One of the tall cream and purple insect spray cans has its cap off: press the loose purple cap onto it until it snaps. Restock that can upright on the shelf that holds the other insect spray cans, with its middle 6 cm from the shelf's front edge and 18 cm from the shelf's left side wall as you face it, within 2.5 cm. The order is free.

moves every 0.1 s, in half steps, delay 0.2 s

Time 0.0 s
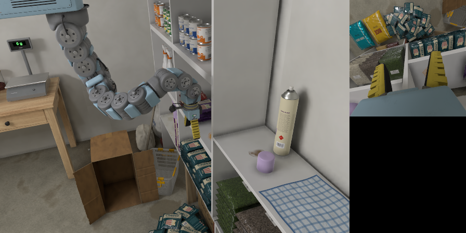C531 R511675514500600500472500596092e460618489

hold
R499500498503506497500
R500498497509512495500e486516486
R499496493516522492500
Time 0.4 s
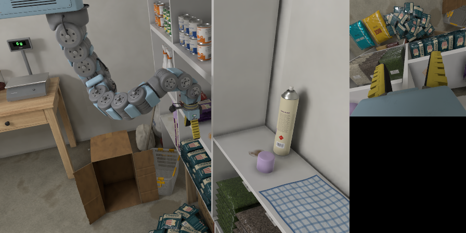C531 R511675514500600500472500596092e460618489

R502494490521532488500
R501496486523538487500
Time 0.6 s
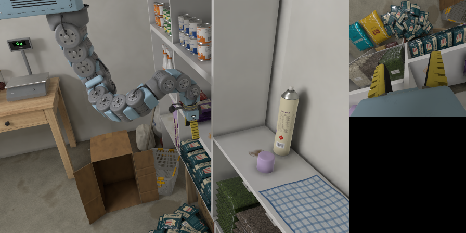C531 R511675513504600506481494598092e458621485

R503496487526542487500
R500496484527546489500
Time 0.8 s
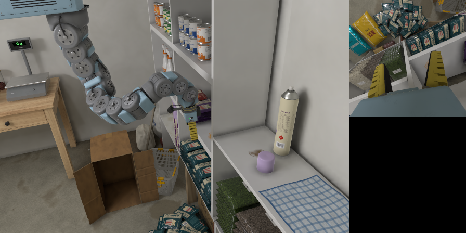C531 R511674512509599512491489599092e455621483

R502496483527548489500e447530473
R502496480524548491500e452530479
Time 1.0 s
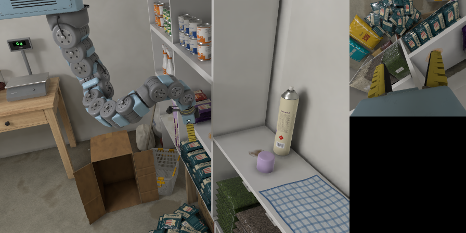C531 R511674510516597519507480598092e450623479

R505494481522548492500
R506494479522548495500
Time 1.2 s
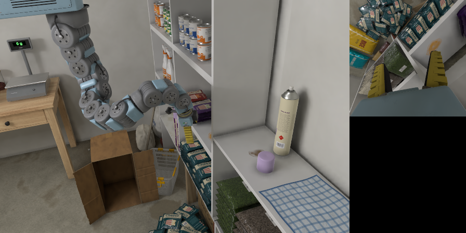C531 R511673508523594524524470592092e445625476

R507494477522550498500
R510494474523550500500
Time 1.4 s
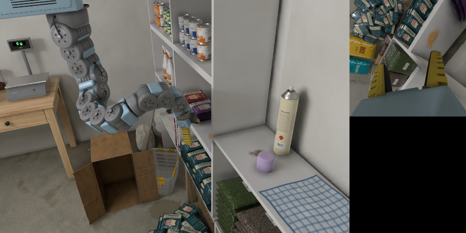C531 R512672506530591527540462584092e440628474

R509496472524548504500
R507496471523548507500
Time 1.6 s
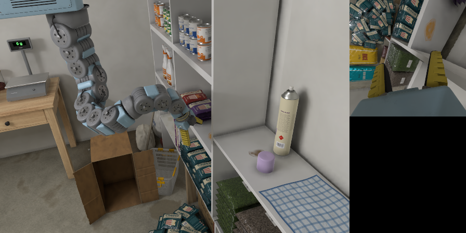C531 R513672504536589528555455571092e437629473

R513496471523548507500e490502490
R514494470526546510500e496500488
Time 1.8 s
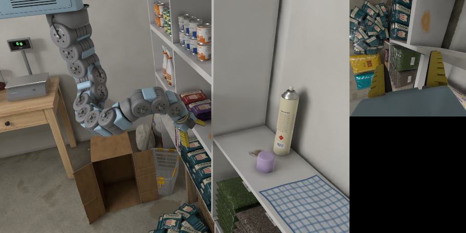C531 R514671500539587529567451555092e434630471

R516492469527544511500e504504489
R519492466527542511500e508504488
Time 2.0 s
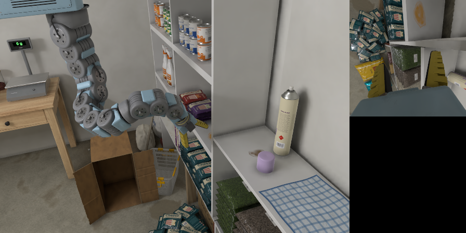C531 R515671497542586530578449537092e433631470

R521494465530542512500e510504487
R523492465533540512500
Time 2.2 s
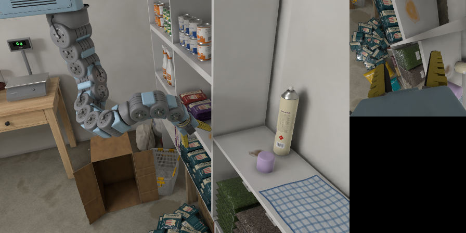C531 R517670493543584532585450518092e434631469

R523492465536538512487
R527492463539536510500
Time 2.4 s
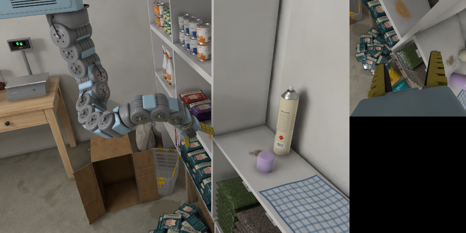C531 R520669489545581537589454493092e436632467

R532490464539534507500
R535488461539534504500
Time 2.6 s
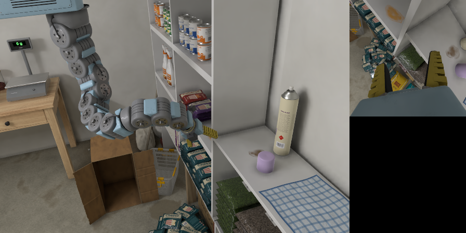C531 R522668486546579541589459478085e437632466

R537488463541532503500
R537488463542532497500
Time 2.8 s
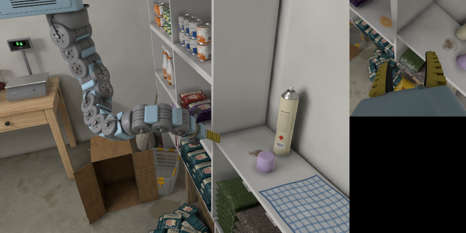C531 R526667481550573547586466461080e439634464

R542484460542532494500
R542484460541532490500
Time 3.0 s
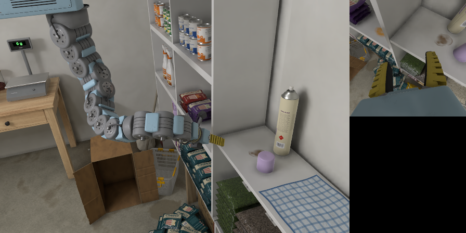C531 R530666477556565552580475446080e441635463

R548482461540532486500
R543486465537532485500
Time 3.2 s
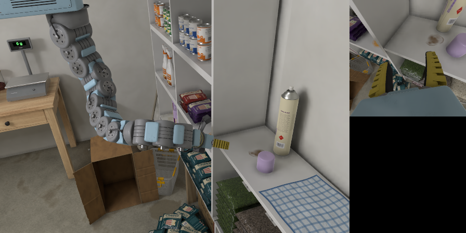C531 R535664473563555555572483433080e443638462

R545484466533530483500
R537486473526524484500
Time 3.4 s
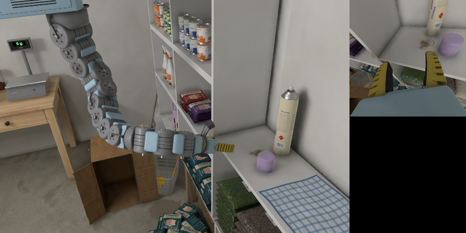C531 R540662468572543554563491423080e444641461

R529488479517520486500
R516492487508514491500
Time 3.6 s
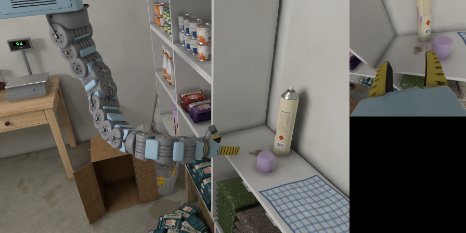C531 R545660465580532551555497417080e445644462

R505496496503506495500
R502498499
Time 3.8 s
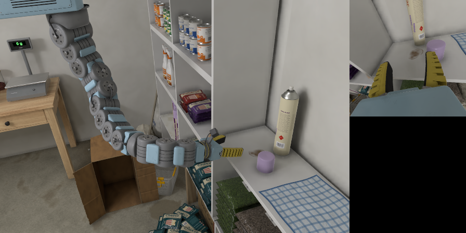C531 R548659463584526548550500413080e445646463

hold
hold
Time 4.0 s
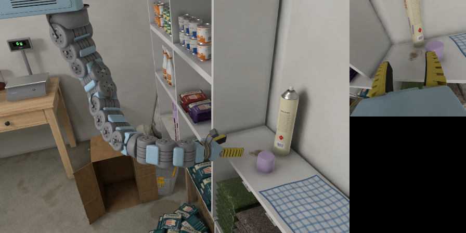C531 R548659463585524547548501412080e445647464

B500495500
B500482500
B500466500
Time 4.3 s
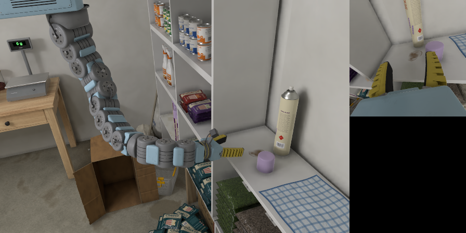C531 R548659463585524547548500412080e445647464

B499456500
B499454500
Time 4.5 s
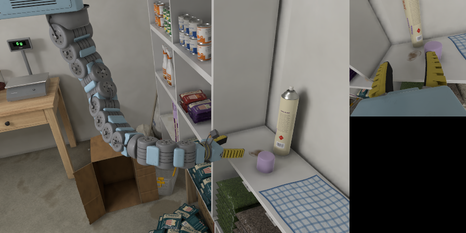C531 R549659458585524547548500412080e447647457

B500461500
B500475500
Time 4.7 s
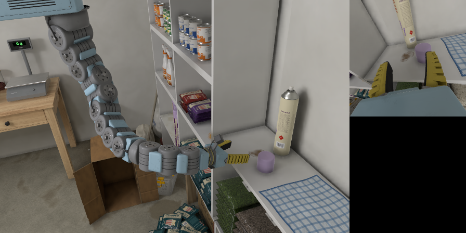C531 R552659450585524547548500412080e448647452

B500491500
hold
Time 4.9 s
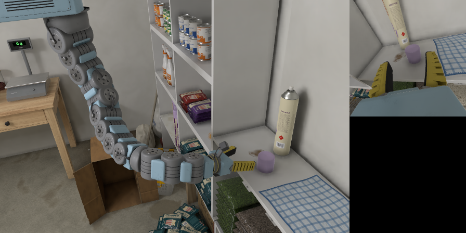C531 R554659441585524547548500412080e451647443

hold
hold
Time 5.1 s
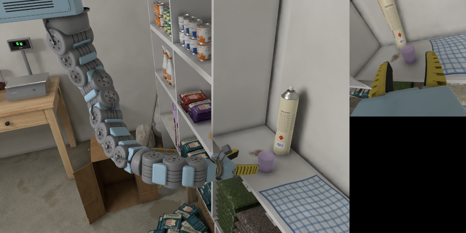C531 R555659438585524547548500412080e452647440

hold
hold
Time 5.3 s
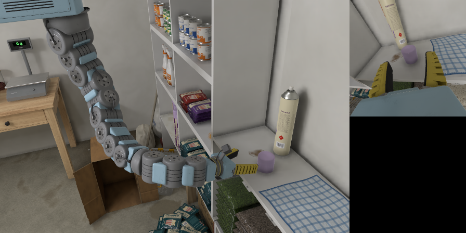C531 R555659439585524547548500412080e452647440

R518514509
R536530519
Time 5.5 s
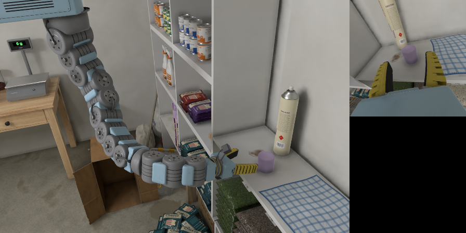C531 R555659439585524547548500412080e452647440

R558540533
R570548538
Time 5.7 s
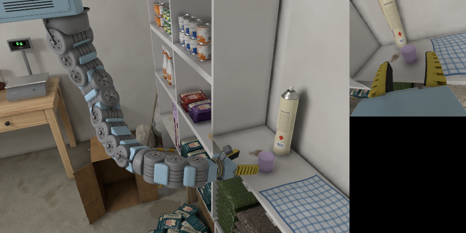C531 R557661441585524547548500412080e453647441

R572540542
R567530538
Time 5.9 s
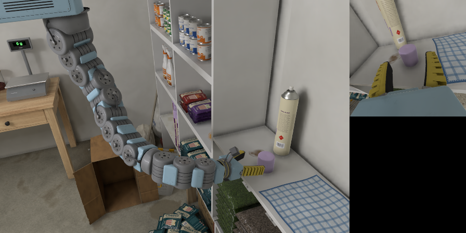C531 R564666444585523547549500413080e459648444

R552516530
R535512521
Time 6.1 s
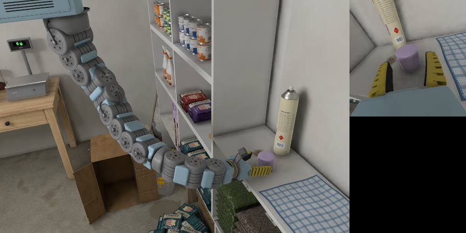C531 R572670449585523548549500413080e467648447

R516508510
hold
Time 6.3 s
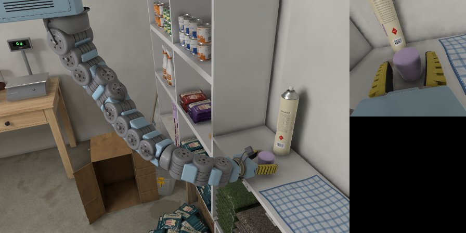C531 R577671452585523547549500413080e473646449

hold
R500500500498500501460
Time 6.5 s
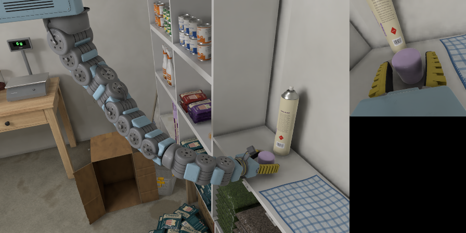C531 R579672453585524547548500413080e475645450

R500500500500500500460
R499500498500500500460
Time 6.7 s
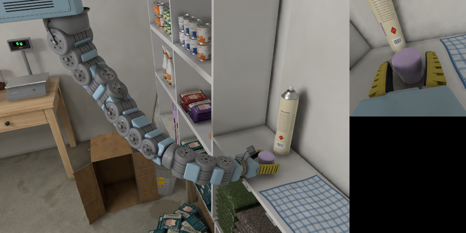C531 R579672453585524547548500412080e475645450

R499500498500500500460
R500500500500500500490
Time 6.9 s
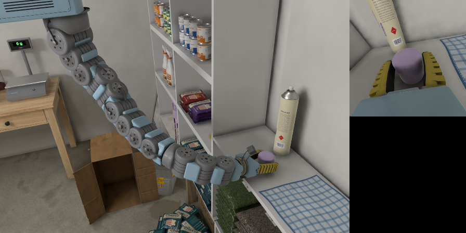C531 R579672453585524547548500412060e475645450

R500500500500500500490
R500498500500500500490
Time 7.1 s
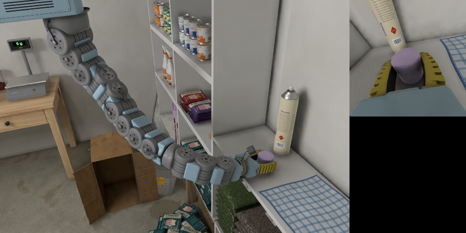C531 R579672453585524547548500413057e475645450

R502482499
R500464500
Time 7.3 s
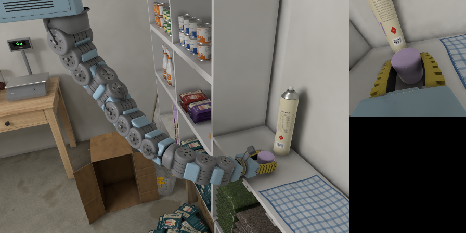C531 R579672452585524547548500413057e475645450

R501440502
R501420502
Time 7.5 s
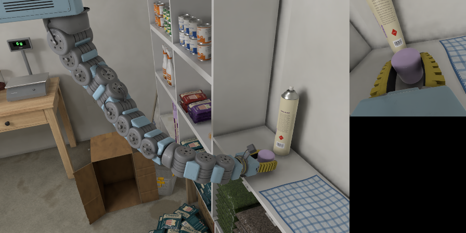C531 R579669452585524547548500412057e475645450

R505410503
R507404505
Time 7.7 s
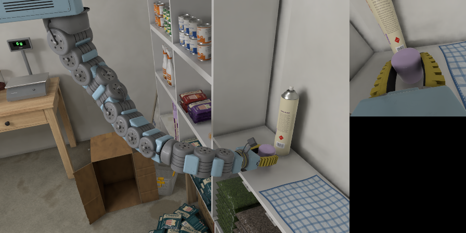C531 R579662453585525547548500412057e474644450

R508402509502498499500
R508402509
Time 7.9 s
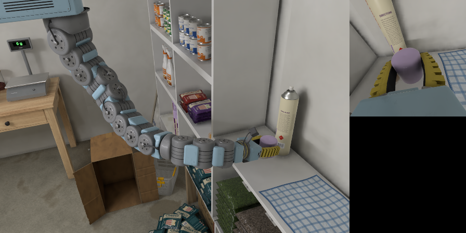C531 R579651453585525546548500412057e473640449

R509408508
R510414510502498499500
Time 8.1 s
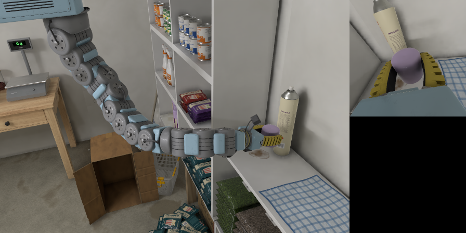C531 R580640454585525547548500412057e474636448

R508432506
R505452503502498499500
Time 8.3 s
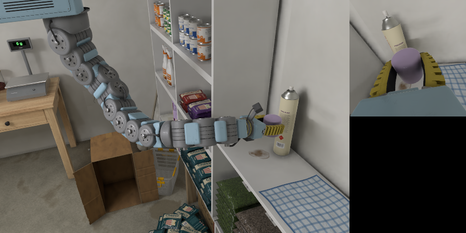C531 R581630455585525547549500413057e475631447

R503476503
hold
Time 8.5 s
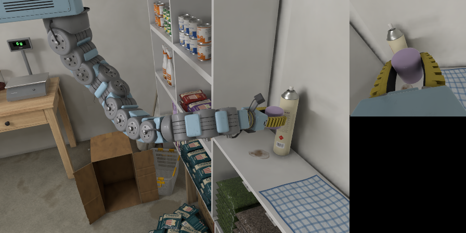C531 R582622456584524548549500413057e477625446

hold
hold
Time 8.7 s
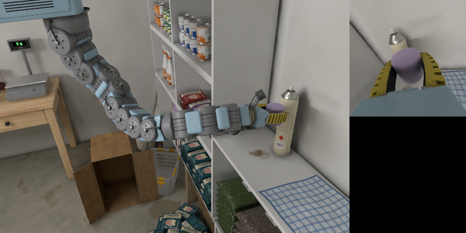C531 R582621456584524548550500413057e478625446

R504478502
R507450505
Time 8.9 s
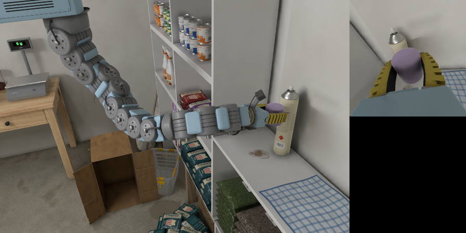C531 R582622456584524548550500413057e477625446

R510424510
R513412513500498500500
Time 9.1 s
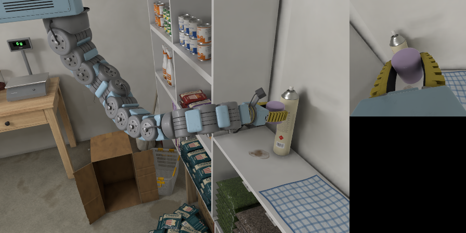C531 R583618456584524548550500413057e478624445

R519404520
R530408530
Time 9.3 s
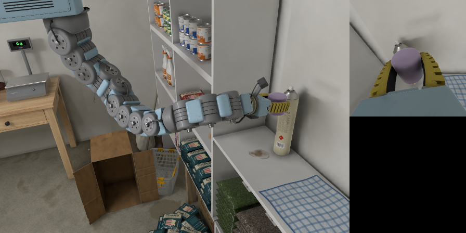C531 R584609457584524548550500413057e480619445

R546438547
R563464562
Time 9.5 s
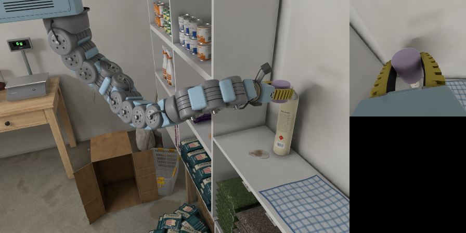C531 R586599460584524549550500414057e483612445

R564492566500500500500
R555514558500500500500
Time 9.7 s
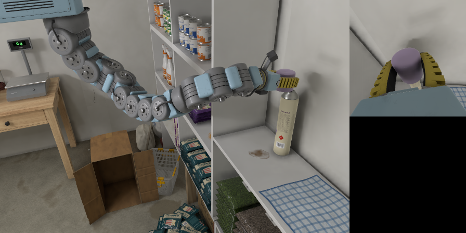C531 R592593466584524550551500414057e489606449

R535536536
R514554514
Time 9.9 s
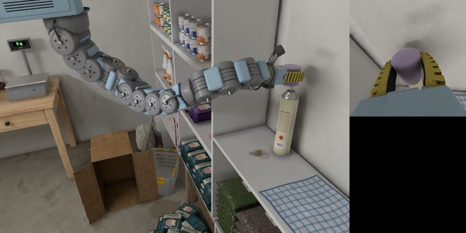C531 R599592473583524550551501414057e495604455

R501558502
R500546500
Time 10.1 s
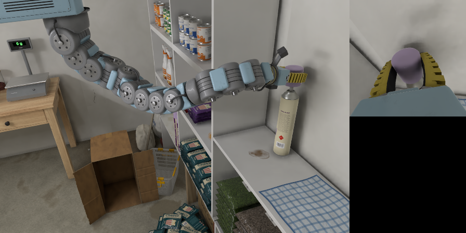C531 R602597476583524550551500414057e498604459

R500538500
R500534500
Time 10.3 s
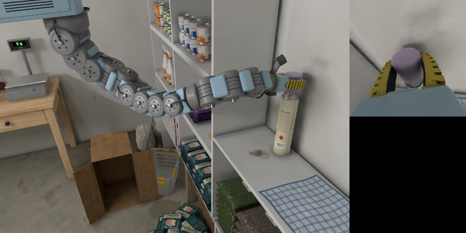C531 R602602476584523550551500414057e498609460

R499530498
R499526498
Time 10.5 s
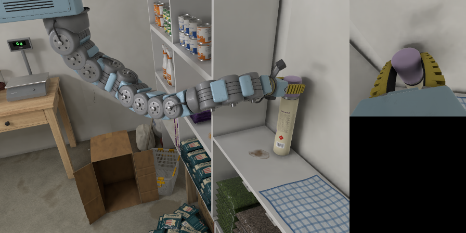C531 R602606477584523550551500414057e497611460

R499526498
hold
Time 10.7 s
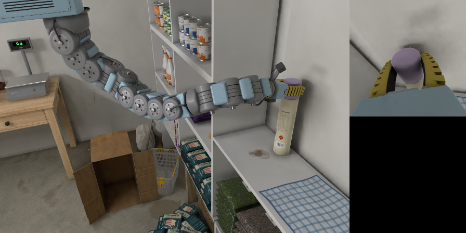C531 R603608476584523550551500414057e497613460

R497514500
R497502500
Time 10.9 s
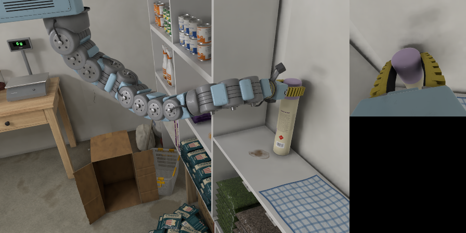C531 R603608476584522550551500414057e497613460

R498494501
R500488500
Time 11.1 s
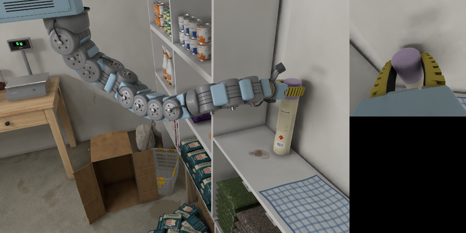C531 R603608476584523550551500414057e497613460

hold
hold
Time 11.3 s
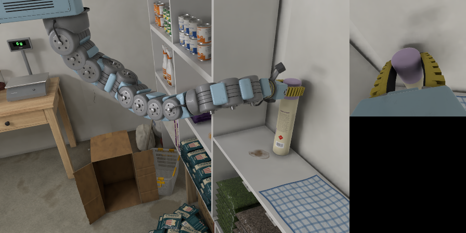C531 R602608476584524550551500414057e497613460

hold
R500496500
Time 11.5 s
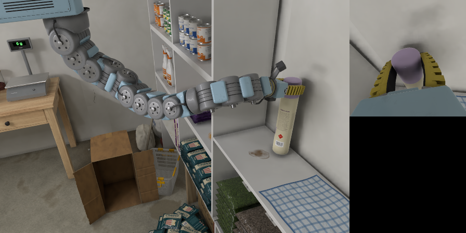C531 R602607476583524550551500414057e497612460

hold
R500502500
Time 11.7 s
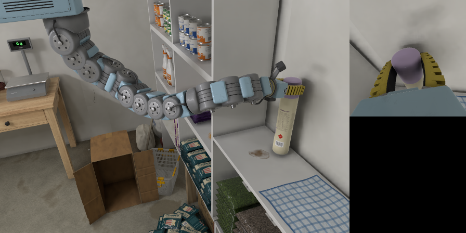C531 R602607476583524550551500414057e497612460

R502508499
R502508499
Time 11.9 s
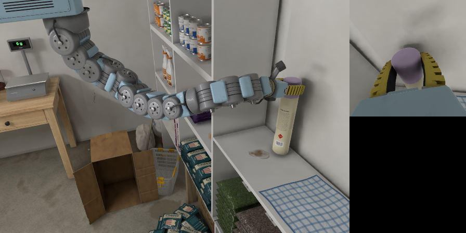C531 R602607476583524550551500414057e497612460

R500502500500500500525
hold
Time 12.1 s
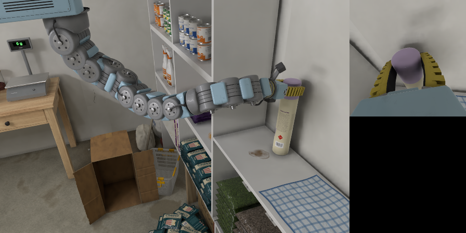C531 R603608476583524550551500414057e497612460

R500502500
hold
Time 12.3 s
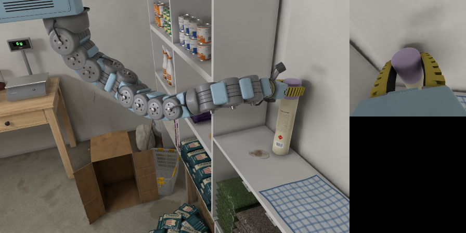C531 R602608476583524550551500414063e497612460

R500504500
R500518500502500496500
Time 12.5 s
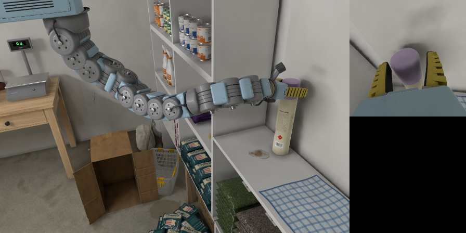C531 R602608476583524550551500414083e497613460

R500534500505500493500
R500554500505500491500
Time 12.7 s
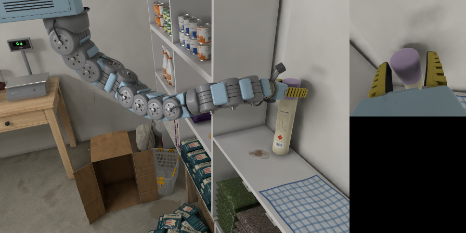C531 R603609476584523550551500414083e497613460

R502564499507500487500
R497572500509500485500
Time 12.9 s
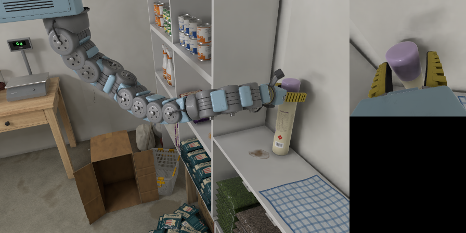C531 R602614476584520550551501414083e496617460

R498570501507500487500
R500558500507502489500
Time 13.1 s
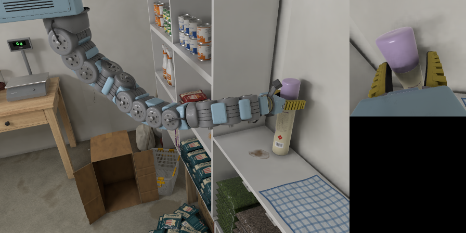C531 R603621476585514551551500414083e495623461

R500538497504502492500
R499518498502500496500
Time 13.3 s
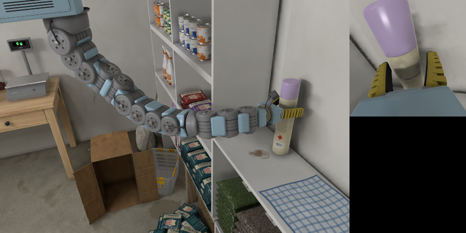C531 R603630476586507551551500414083e493631462

hold
hold
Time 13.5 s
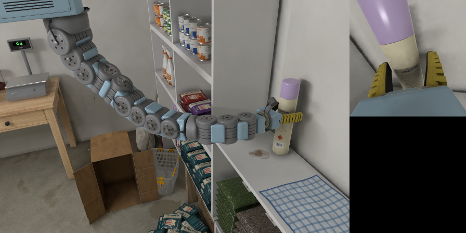C531 R602632476586505551551500414083e493632462

R500500500500500500460
R500500500500500500460
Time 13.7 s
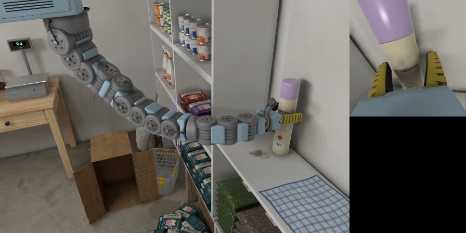C531 R603632476586505551551500414083e493632462

R500500500500500500460
R500500500500500500460
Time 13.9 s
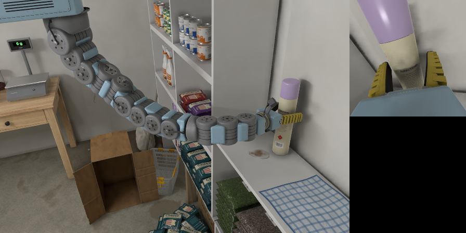C531 R603632476586505551551500414078e493632462

R500502500500500500490
R500502500500500500490
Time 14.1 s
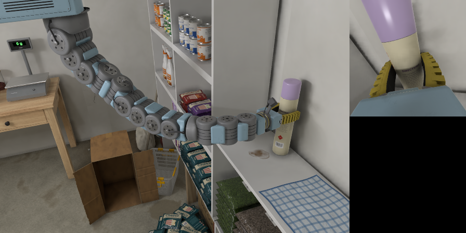C531 R603632476586505551551500414060e493632462

R499498498500500500490
R488484494
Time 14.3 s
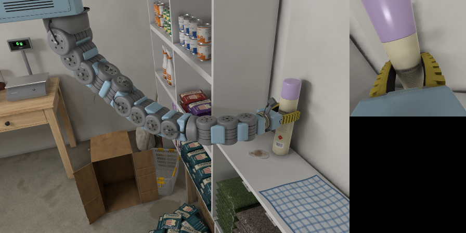C531 R603632476586505551551500414060e493632462

R470470488
R444466481500502500500
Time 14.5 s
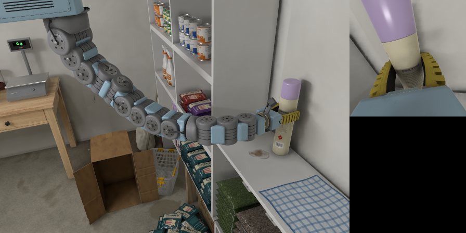C531 R602632476586505551551500414060e493633462

R419476476
R403490473500502497500
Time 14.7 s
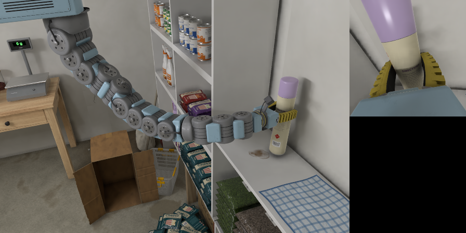C531 R597629474586506551551500414060e490634461

R402492471502504496500
R402492471502504496500e404530470
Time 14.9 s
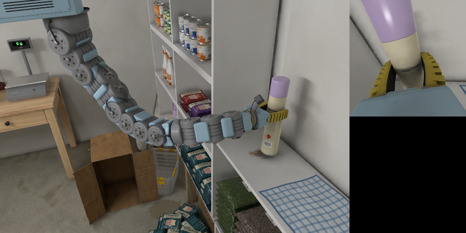C531 R587627471587507549549500413060e481637458

R399494471500502497500
R401494470500502497500
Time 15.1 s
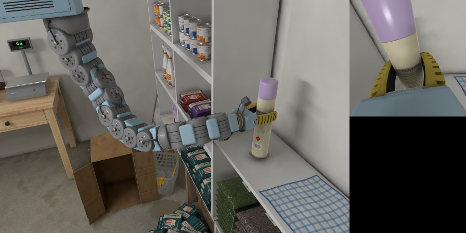C531 R576627468588506547547500412060e471642456

R401496470502502499500
R402494471502502499500
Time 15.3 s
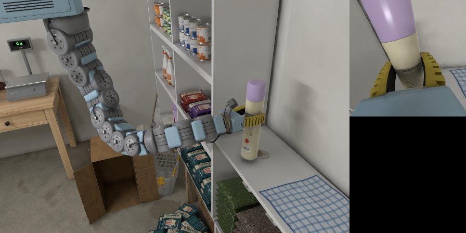C531 R565627465589506546546500411060e459644452

R400496473500502497500
R408512485500504497500
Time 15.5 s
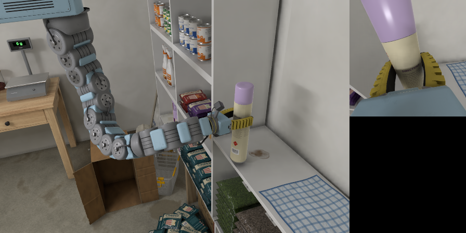C531 R553627462589506544545501410060e449646450

R420532503500506497500
R447552530500506497500
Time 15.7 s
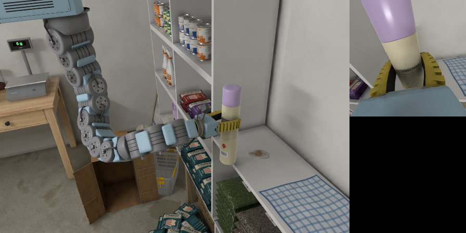C531 R542628459590507543543500410060e438648448

R470572552502506499500e447546559
R482580564502508499500e453544566
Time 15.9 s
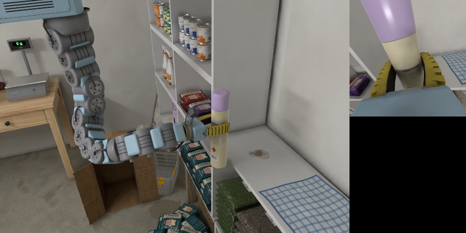C531 R534632461591506540540500408060e428651450

R482582561500510500500
R484582562500508503500
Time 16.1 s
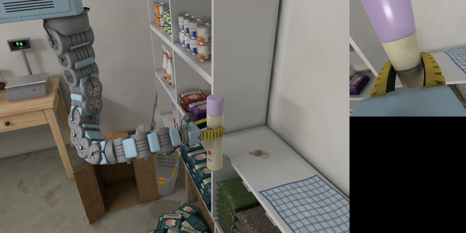C531 R532641467592505538538500407060e422657457

R484582562501508502500
R482582561501510502500
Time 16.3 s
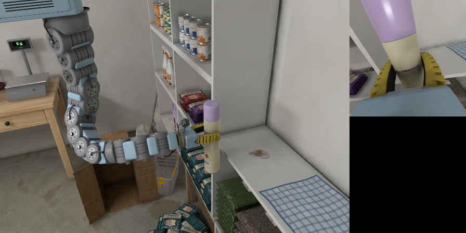C531 R530650474594504534534500406060e417662465

R482582561500510503500
R482580561498508501500
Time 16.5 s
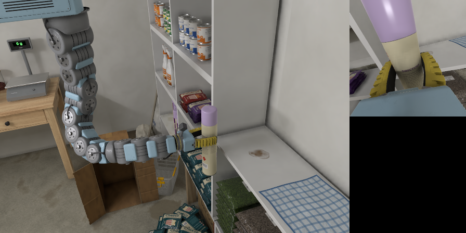C531 R528660481595504531531500405060e414667473

R485582561500508500500
R482582564501508502500e476532581
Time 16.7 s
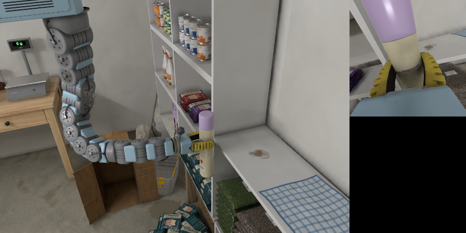C531 R526669488596505527528500404060e410671482

R484580562500508503500
R483584558500508503500
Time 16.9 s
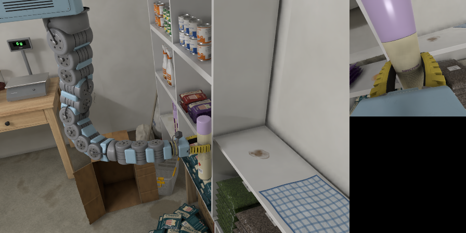C531 R525678495597504524524500403060e407676492

R483578558501508502500
R487562547500506503500
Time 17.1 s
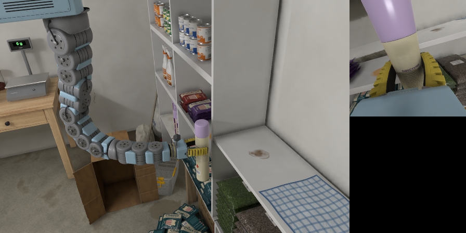C531 R523688502598504521521500402060e405679502

R491546536500504503500
R498520517498502501500
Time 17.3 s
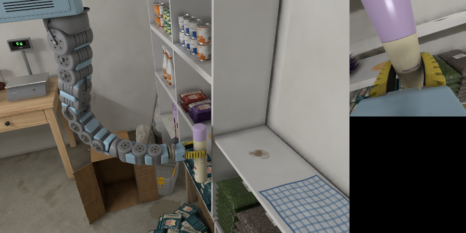C531 R521696508598504518518500402060e405681514

hold
hold
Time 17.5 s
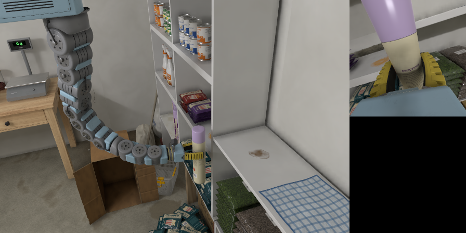C531 R520700511599505516516500401060e405681520

hold
hold
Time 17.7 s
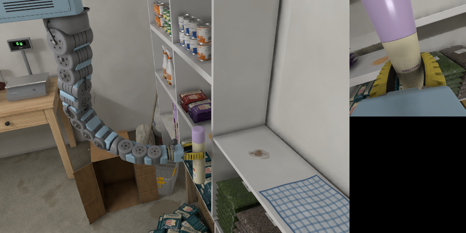C531 R520701511599505516516500401060e405681521

hold
B500501500
B500504500
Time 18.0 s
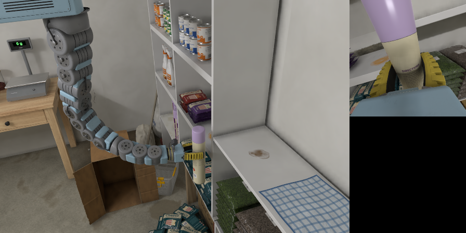C531 R520700511599505516516500401060e405681521

B500509500
B500514500
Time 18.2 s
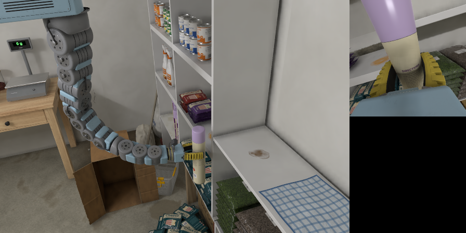C531 R520700512599505516516500401060e405681521

B500518500
B500522500
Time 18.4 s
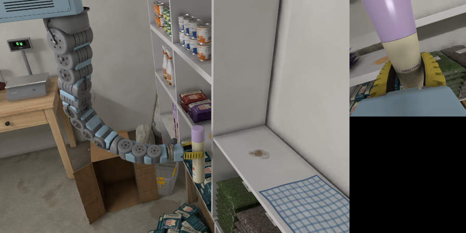C531 R519700514599505516516500401060e404681522

B500526500
B501531500
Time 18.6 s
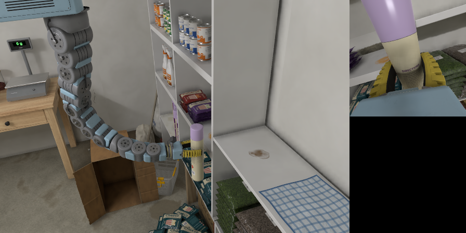C531 R518700518599505516516500401060e403681526

B501535501
B500539501
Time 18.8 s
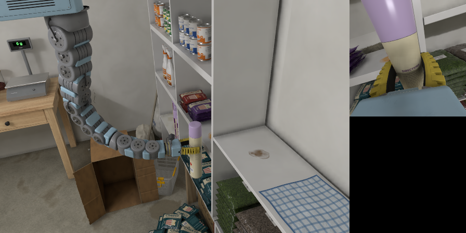C531 R516700524599505516516500401060e402681531

B500542500
B500546500
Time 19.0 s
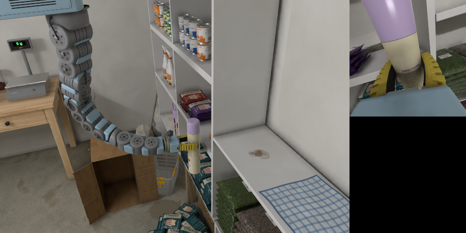C531 R514700534599505516516500401060e398681543

B501550500
B501553500
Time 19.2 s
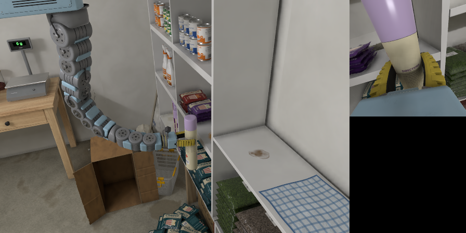C531 R512700541599505516516500401060e397681548

B500556500
B501558501
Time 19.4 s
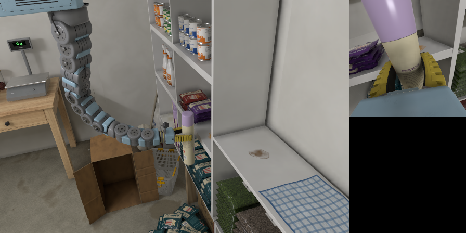C531 R509700552598505516517500401060e394681558

B501561501
B500564500
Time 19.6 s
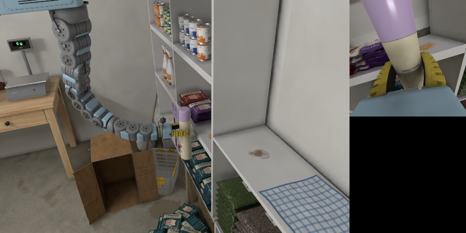C531 R505701564598505516517500401060e391681570

B501566500
B501568500
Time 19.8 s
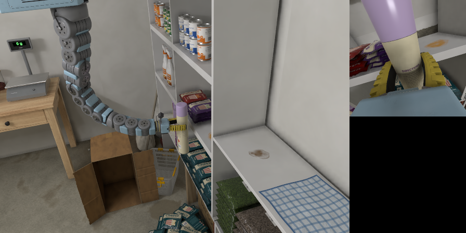C531 R501700578598505517517500401060e387681583

B501569500
B501571501
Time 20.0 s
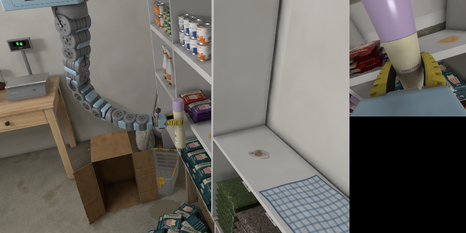C531 R497700592598505517517500401060e383681597

B501572501
B501573500
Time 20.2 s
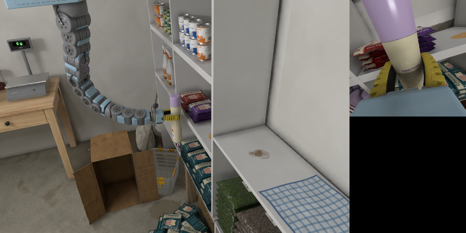C531 R493701607598505517517500401060e379681612

B501573500
B501573501
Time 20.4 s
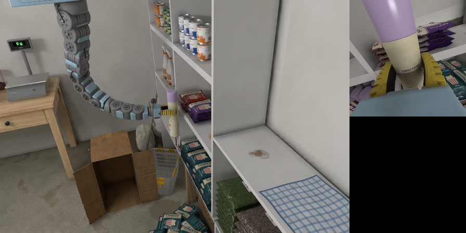C531 R488701623598505517517500401060e374681628

B501574501
B501573500
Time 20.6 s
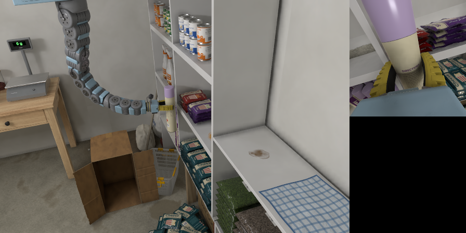C531 R484701639598505517517500401060e370681644

B501573500
B501572500
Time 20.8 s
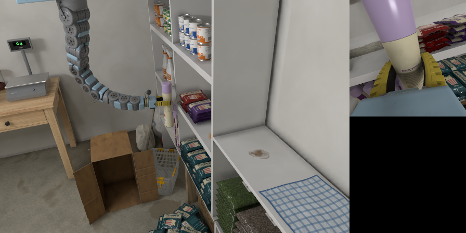C531 R479700655598505517517500401060e365681659

B501571501
R500498500 B501569501
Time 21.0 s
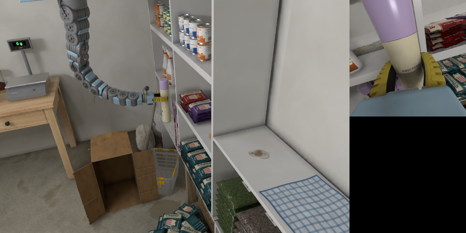C531 R475700671598505517517500401060e361681675

B501567500
B501566500
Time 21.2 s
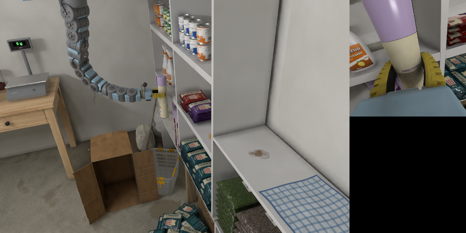C531 R470700686598505517517500401060e356681691

B501564500
B502562500
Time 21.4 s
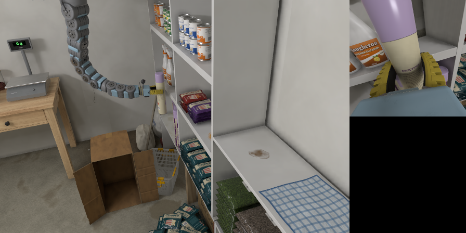C531 R466700700598505517517500401060e352681705

B501559501
B500556501
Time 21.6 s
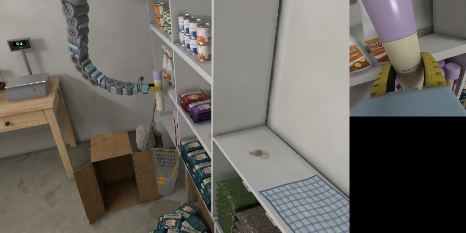C531 R462701714598505517517500401060e348681719

B501553500
B502549500
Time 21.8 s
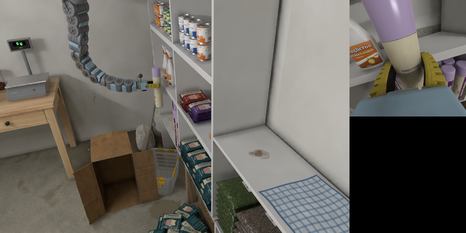C531 R459700727598505517517500401060e344681732

B501546500
B500542500
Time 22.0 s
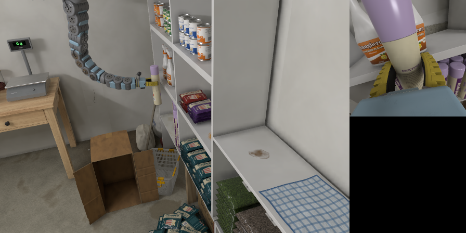C531 R456700738598505517517500401060e341681743

B501539500
B501535500
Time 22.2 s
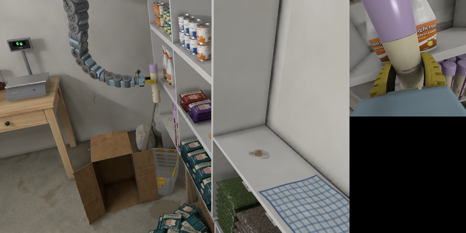C531 R452701750598505517517500401060e337681758

B500531501
B500526501
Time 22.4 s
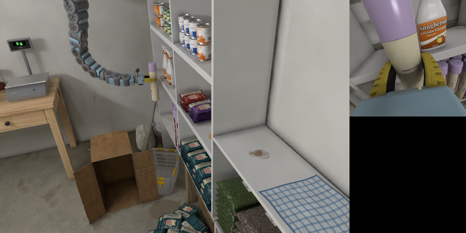C531 R450700758598505517517500401060e335681766

B501522500
B501518500
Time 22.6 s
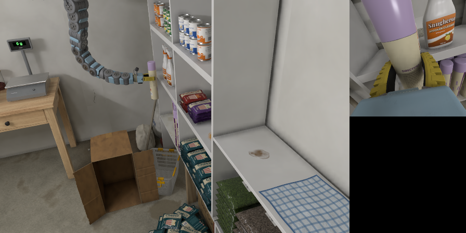C531 R448701764598505517517500402060e333681771

B500513500
B500509500
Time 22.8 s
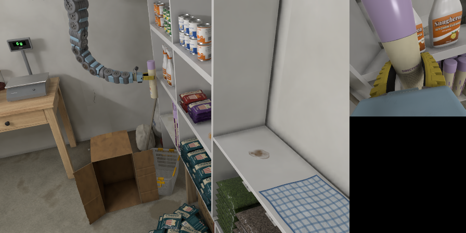C531 R448700767598505517517500401060e333681774

hold
hold
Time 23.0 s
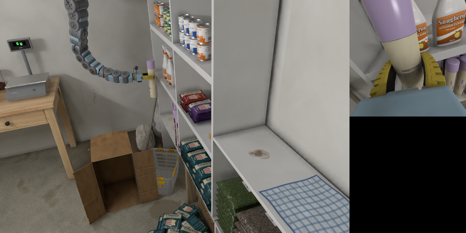C531 R447701769598505517517500401060e332681777

hold
hold
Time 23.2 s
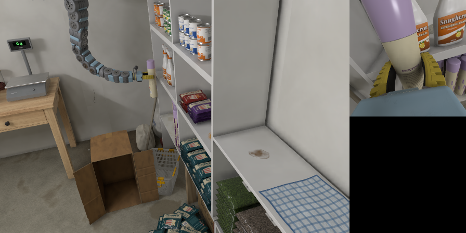C531 R447700770598505517517500401060e331681778

hold
R500500500
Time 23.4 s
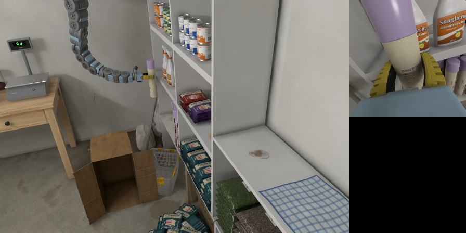C531 R447700770598505517517500402060e331681777

R500508500e500510500
R502518499e499520498
R502526499e499528498
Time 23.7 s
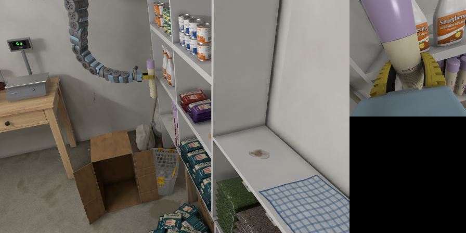C531 R447701770598505517517500402060e331681778

R501532502e500534500
R500542500e501540502
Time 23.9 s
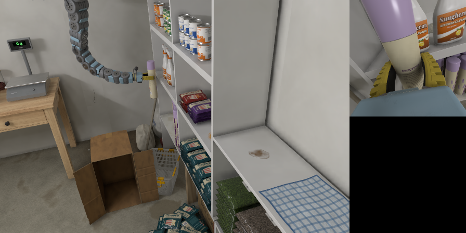C531 R447703769598505517517500402060e331684778

R500548500e503542503
R502546499e503542500
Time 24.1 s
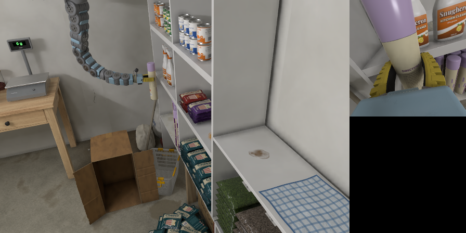C531 R447707770598505517517500402060e332687778

R500540500e499540498
R500536500e499538498
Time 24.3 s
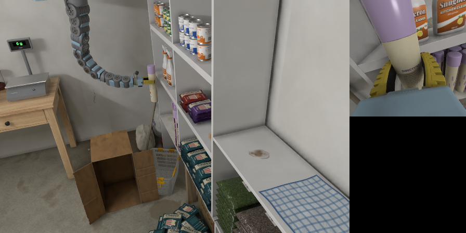C531 R447713770598505517517500401060e332692778

R501534502e499538498
R503536500e499538498
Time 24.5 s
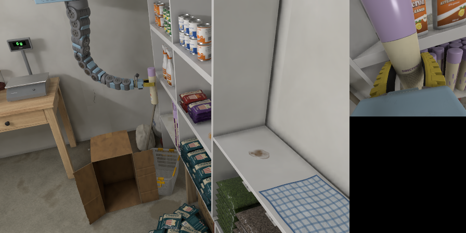C531 R447717770598505517517500401060e332697778

R502536499e499538498
R500534500e497538500
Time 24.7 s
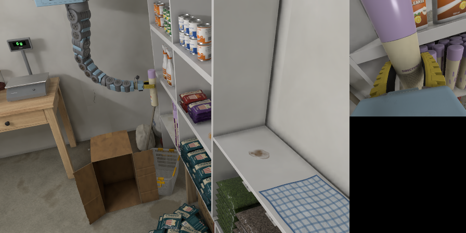C531 R447722770598505517517500402060e332701778

R500536500e500540500
R500538500e500540500
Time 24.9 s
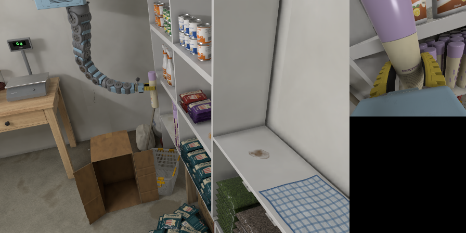C531 R447726770598505517517500402060e332705778

R502538499e500540500
R502536499e499540498
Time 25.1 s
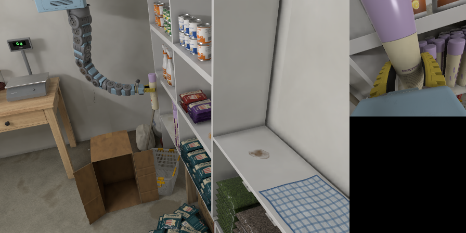C531 R447730770598505517517500402060e332710778

R500538500e499540498
R501538502e500538500
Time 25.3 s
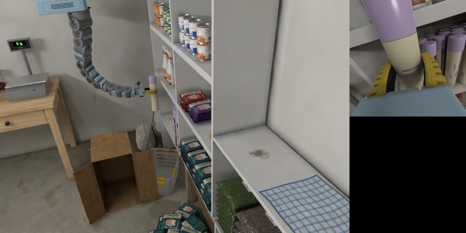C531 R447735770598505517517500402060e332714778

R501538502e500538500
R502536499e499538498
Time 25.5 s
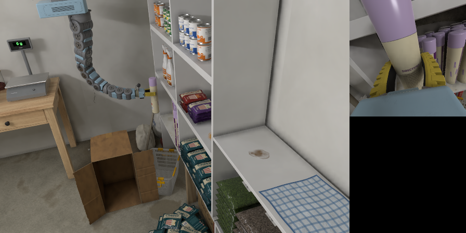C531 R447739769598505517517500402060e332719778

R500536500e500538500
R500536500e500538500
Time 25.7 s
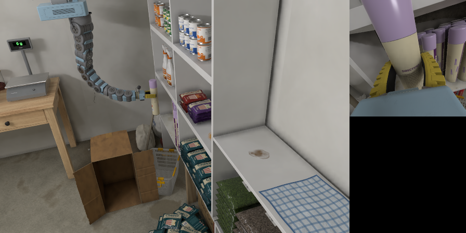C531 R447744770598505517517500401060e332723778

R501536502e500538500
R502536499e499538498
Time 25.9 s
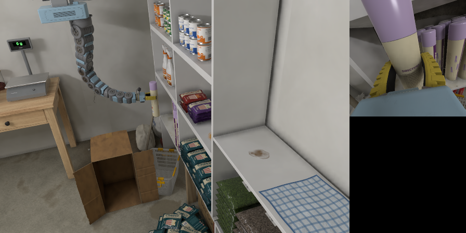C531 R447748770598505517517500402060e332727778

R502536499e499538498
R500534500e499538498
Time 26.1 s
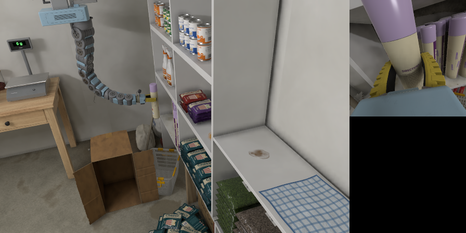C531 R447752770598505517517500402060e332731778

R500532500e497538500
R501528502e496538498
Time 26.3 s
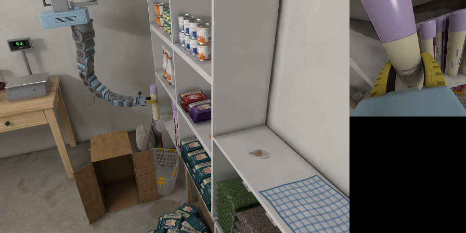C531 R447757769598505517517500402060e332736778

R503518500e497528497
R502508499e500514500
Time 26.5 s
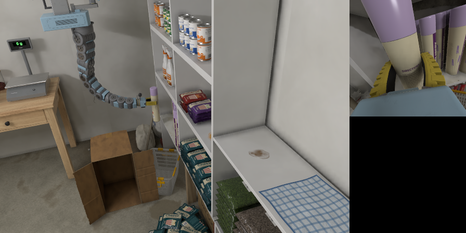C531 R447760770598505517517500402060e332740778

R501502502e501504502
hold
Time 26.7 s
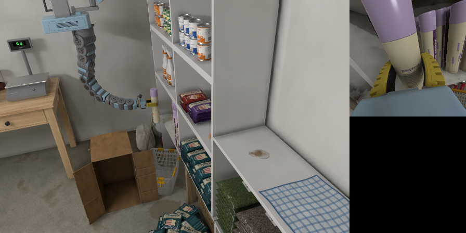C531 R447763769598505517517500402060e331744777

hold
hold
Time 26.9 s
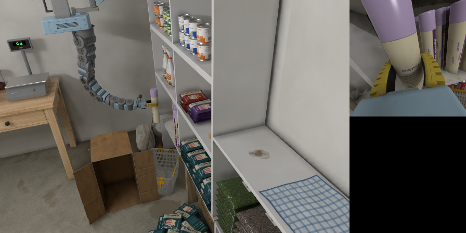C531 R447763770598505517517500402060e331744778

R523500502
R548504505
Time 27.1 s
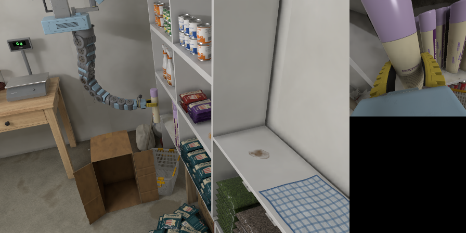C531 R447763770598505517517500402060e331744778

R574504509
R587506512
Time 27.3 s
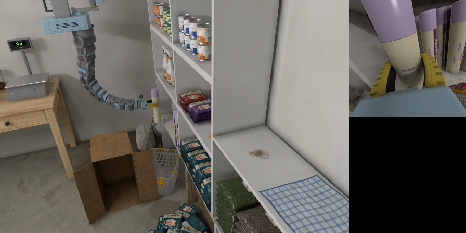C531 R450764770598505517517500402060e333744778

R590508512
R584510512
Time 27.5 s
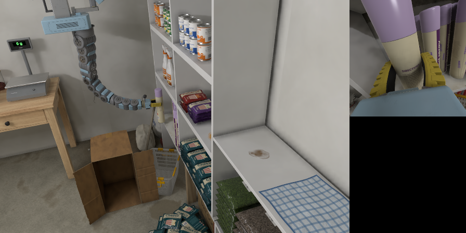C531 R459764771598504517517500401060e341744778

R566512511
R546514509
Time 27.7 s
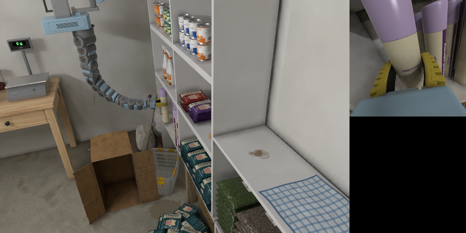C531 R469765772598504517517500401060e351744777

R523518507
R508518504
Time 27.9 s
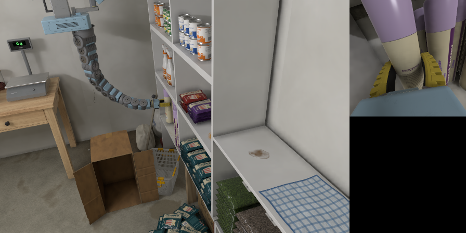C531 R476767773598505517517500401060e359743777

R497520503
R497514500
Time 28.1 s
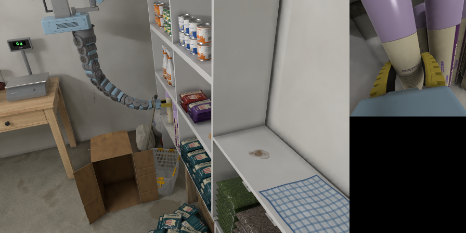C531 R478769774598505517517500401060e363743776

R502506499
hold
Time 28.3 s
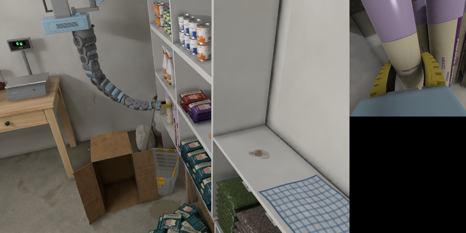C531 R477771774598505517517500401060e363743776

hold
hold
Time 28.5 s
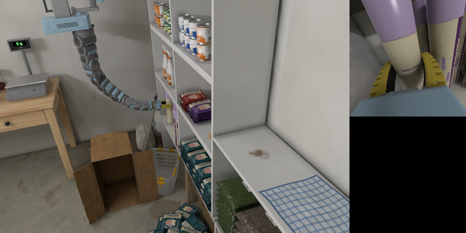C531 R478771774598505517517500402060e364743776

R499506498498500501516
hold
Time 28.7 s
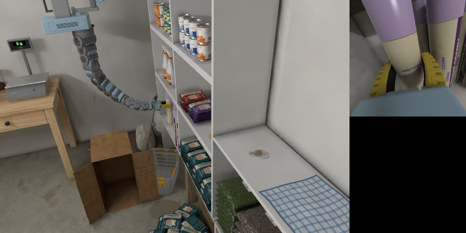C531 R478771774598505517517500401060e364743776

hold
hold
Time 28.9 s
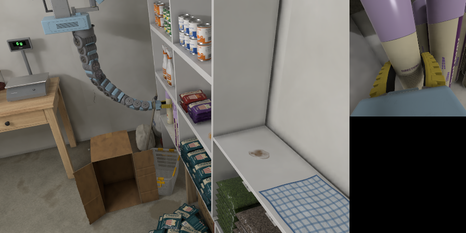C531 R477771774598505517517500402076e364743776

R497502500
R482500497
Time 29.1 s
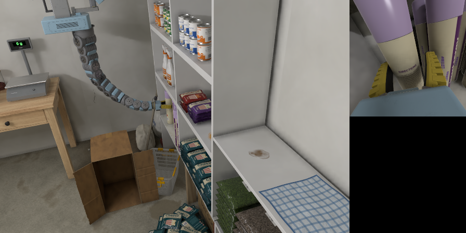C531 R478771774598505517517500401078e364743776

R461498493
R437498489
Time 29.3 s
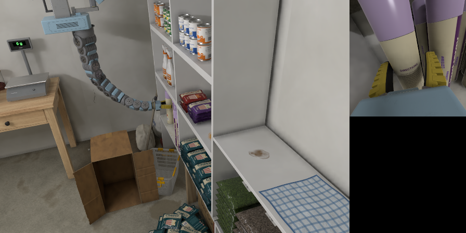C531 R477771774598505517517500401078e364743776

R423496488
R418494484
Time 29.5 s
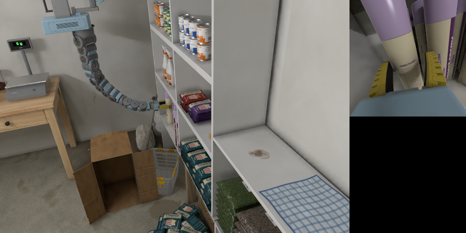C531 R471771773598506517517500402078e359744776

R419496486e422506502
R434494489
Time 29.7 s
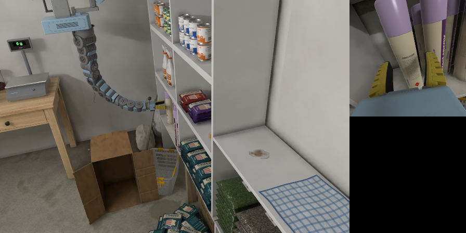C531 R462771771598506518518500402078e351745777

R452496492
R478496495
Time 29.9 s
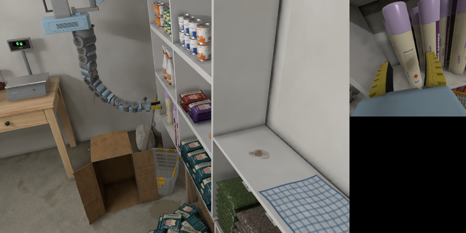C531 R454770770598506518518499402078e342745777

hold
R500500500
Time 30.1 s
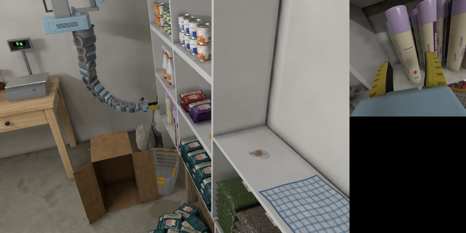C531 R449769769598506517517499402078e336745777

hold
hold
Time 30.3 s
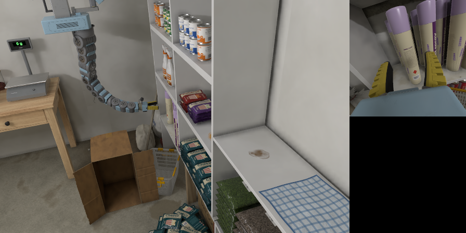C531 R449770769598506517517499402078e336746778

hold
hold
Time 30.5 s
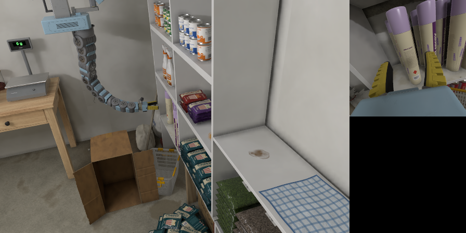C531 R449769769598505517517500402078e336746778

hold
hold
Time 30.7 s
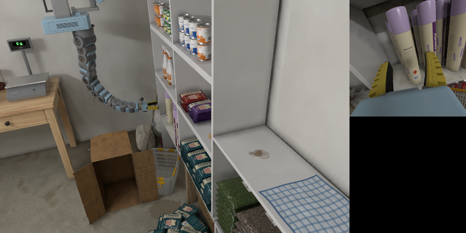C531 R449769769598505517517500402078e336746778

hold
hold
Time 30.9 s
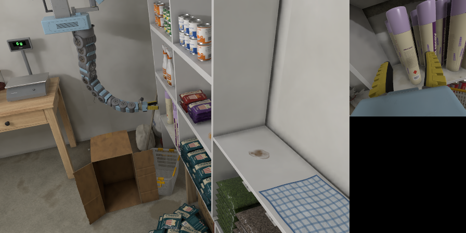C531 R449769769598505517517500402078e336746778

done
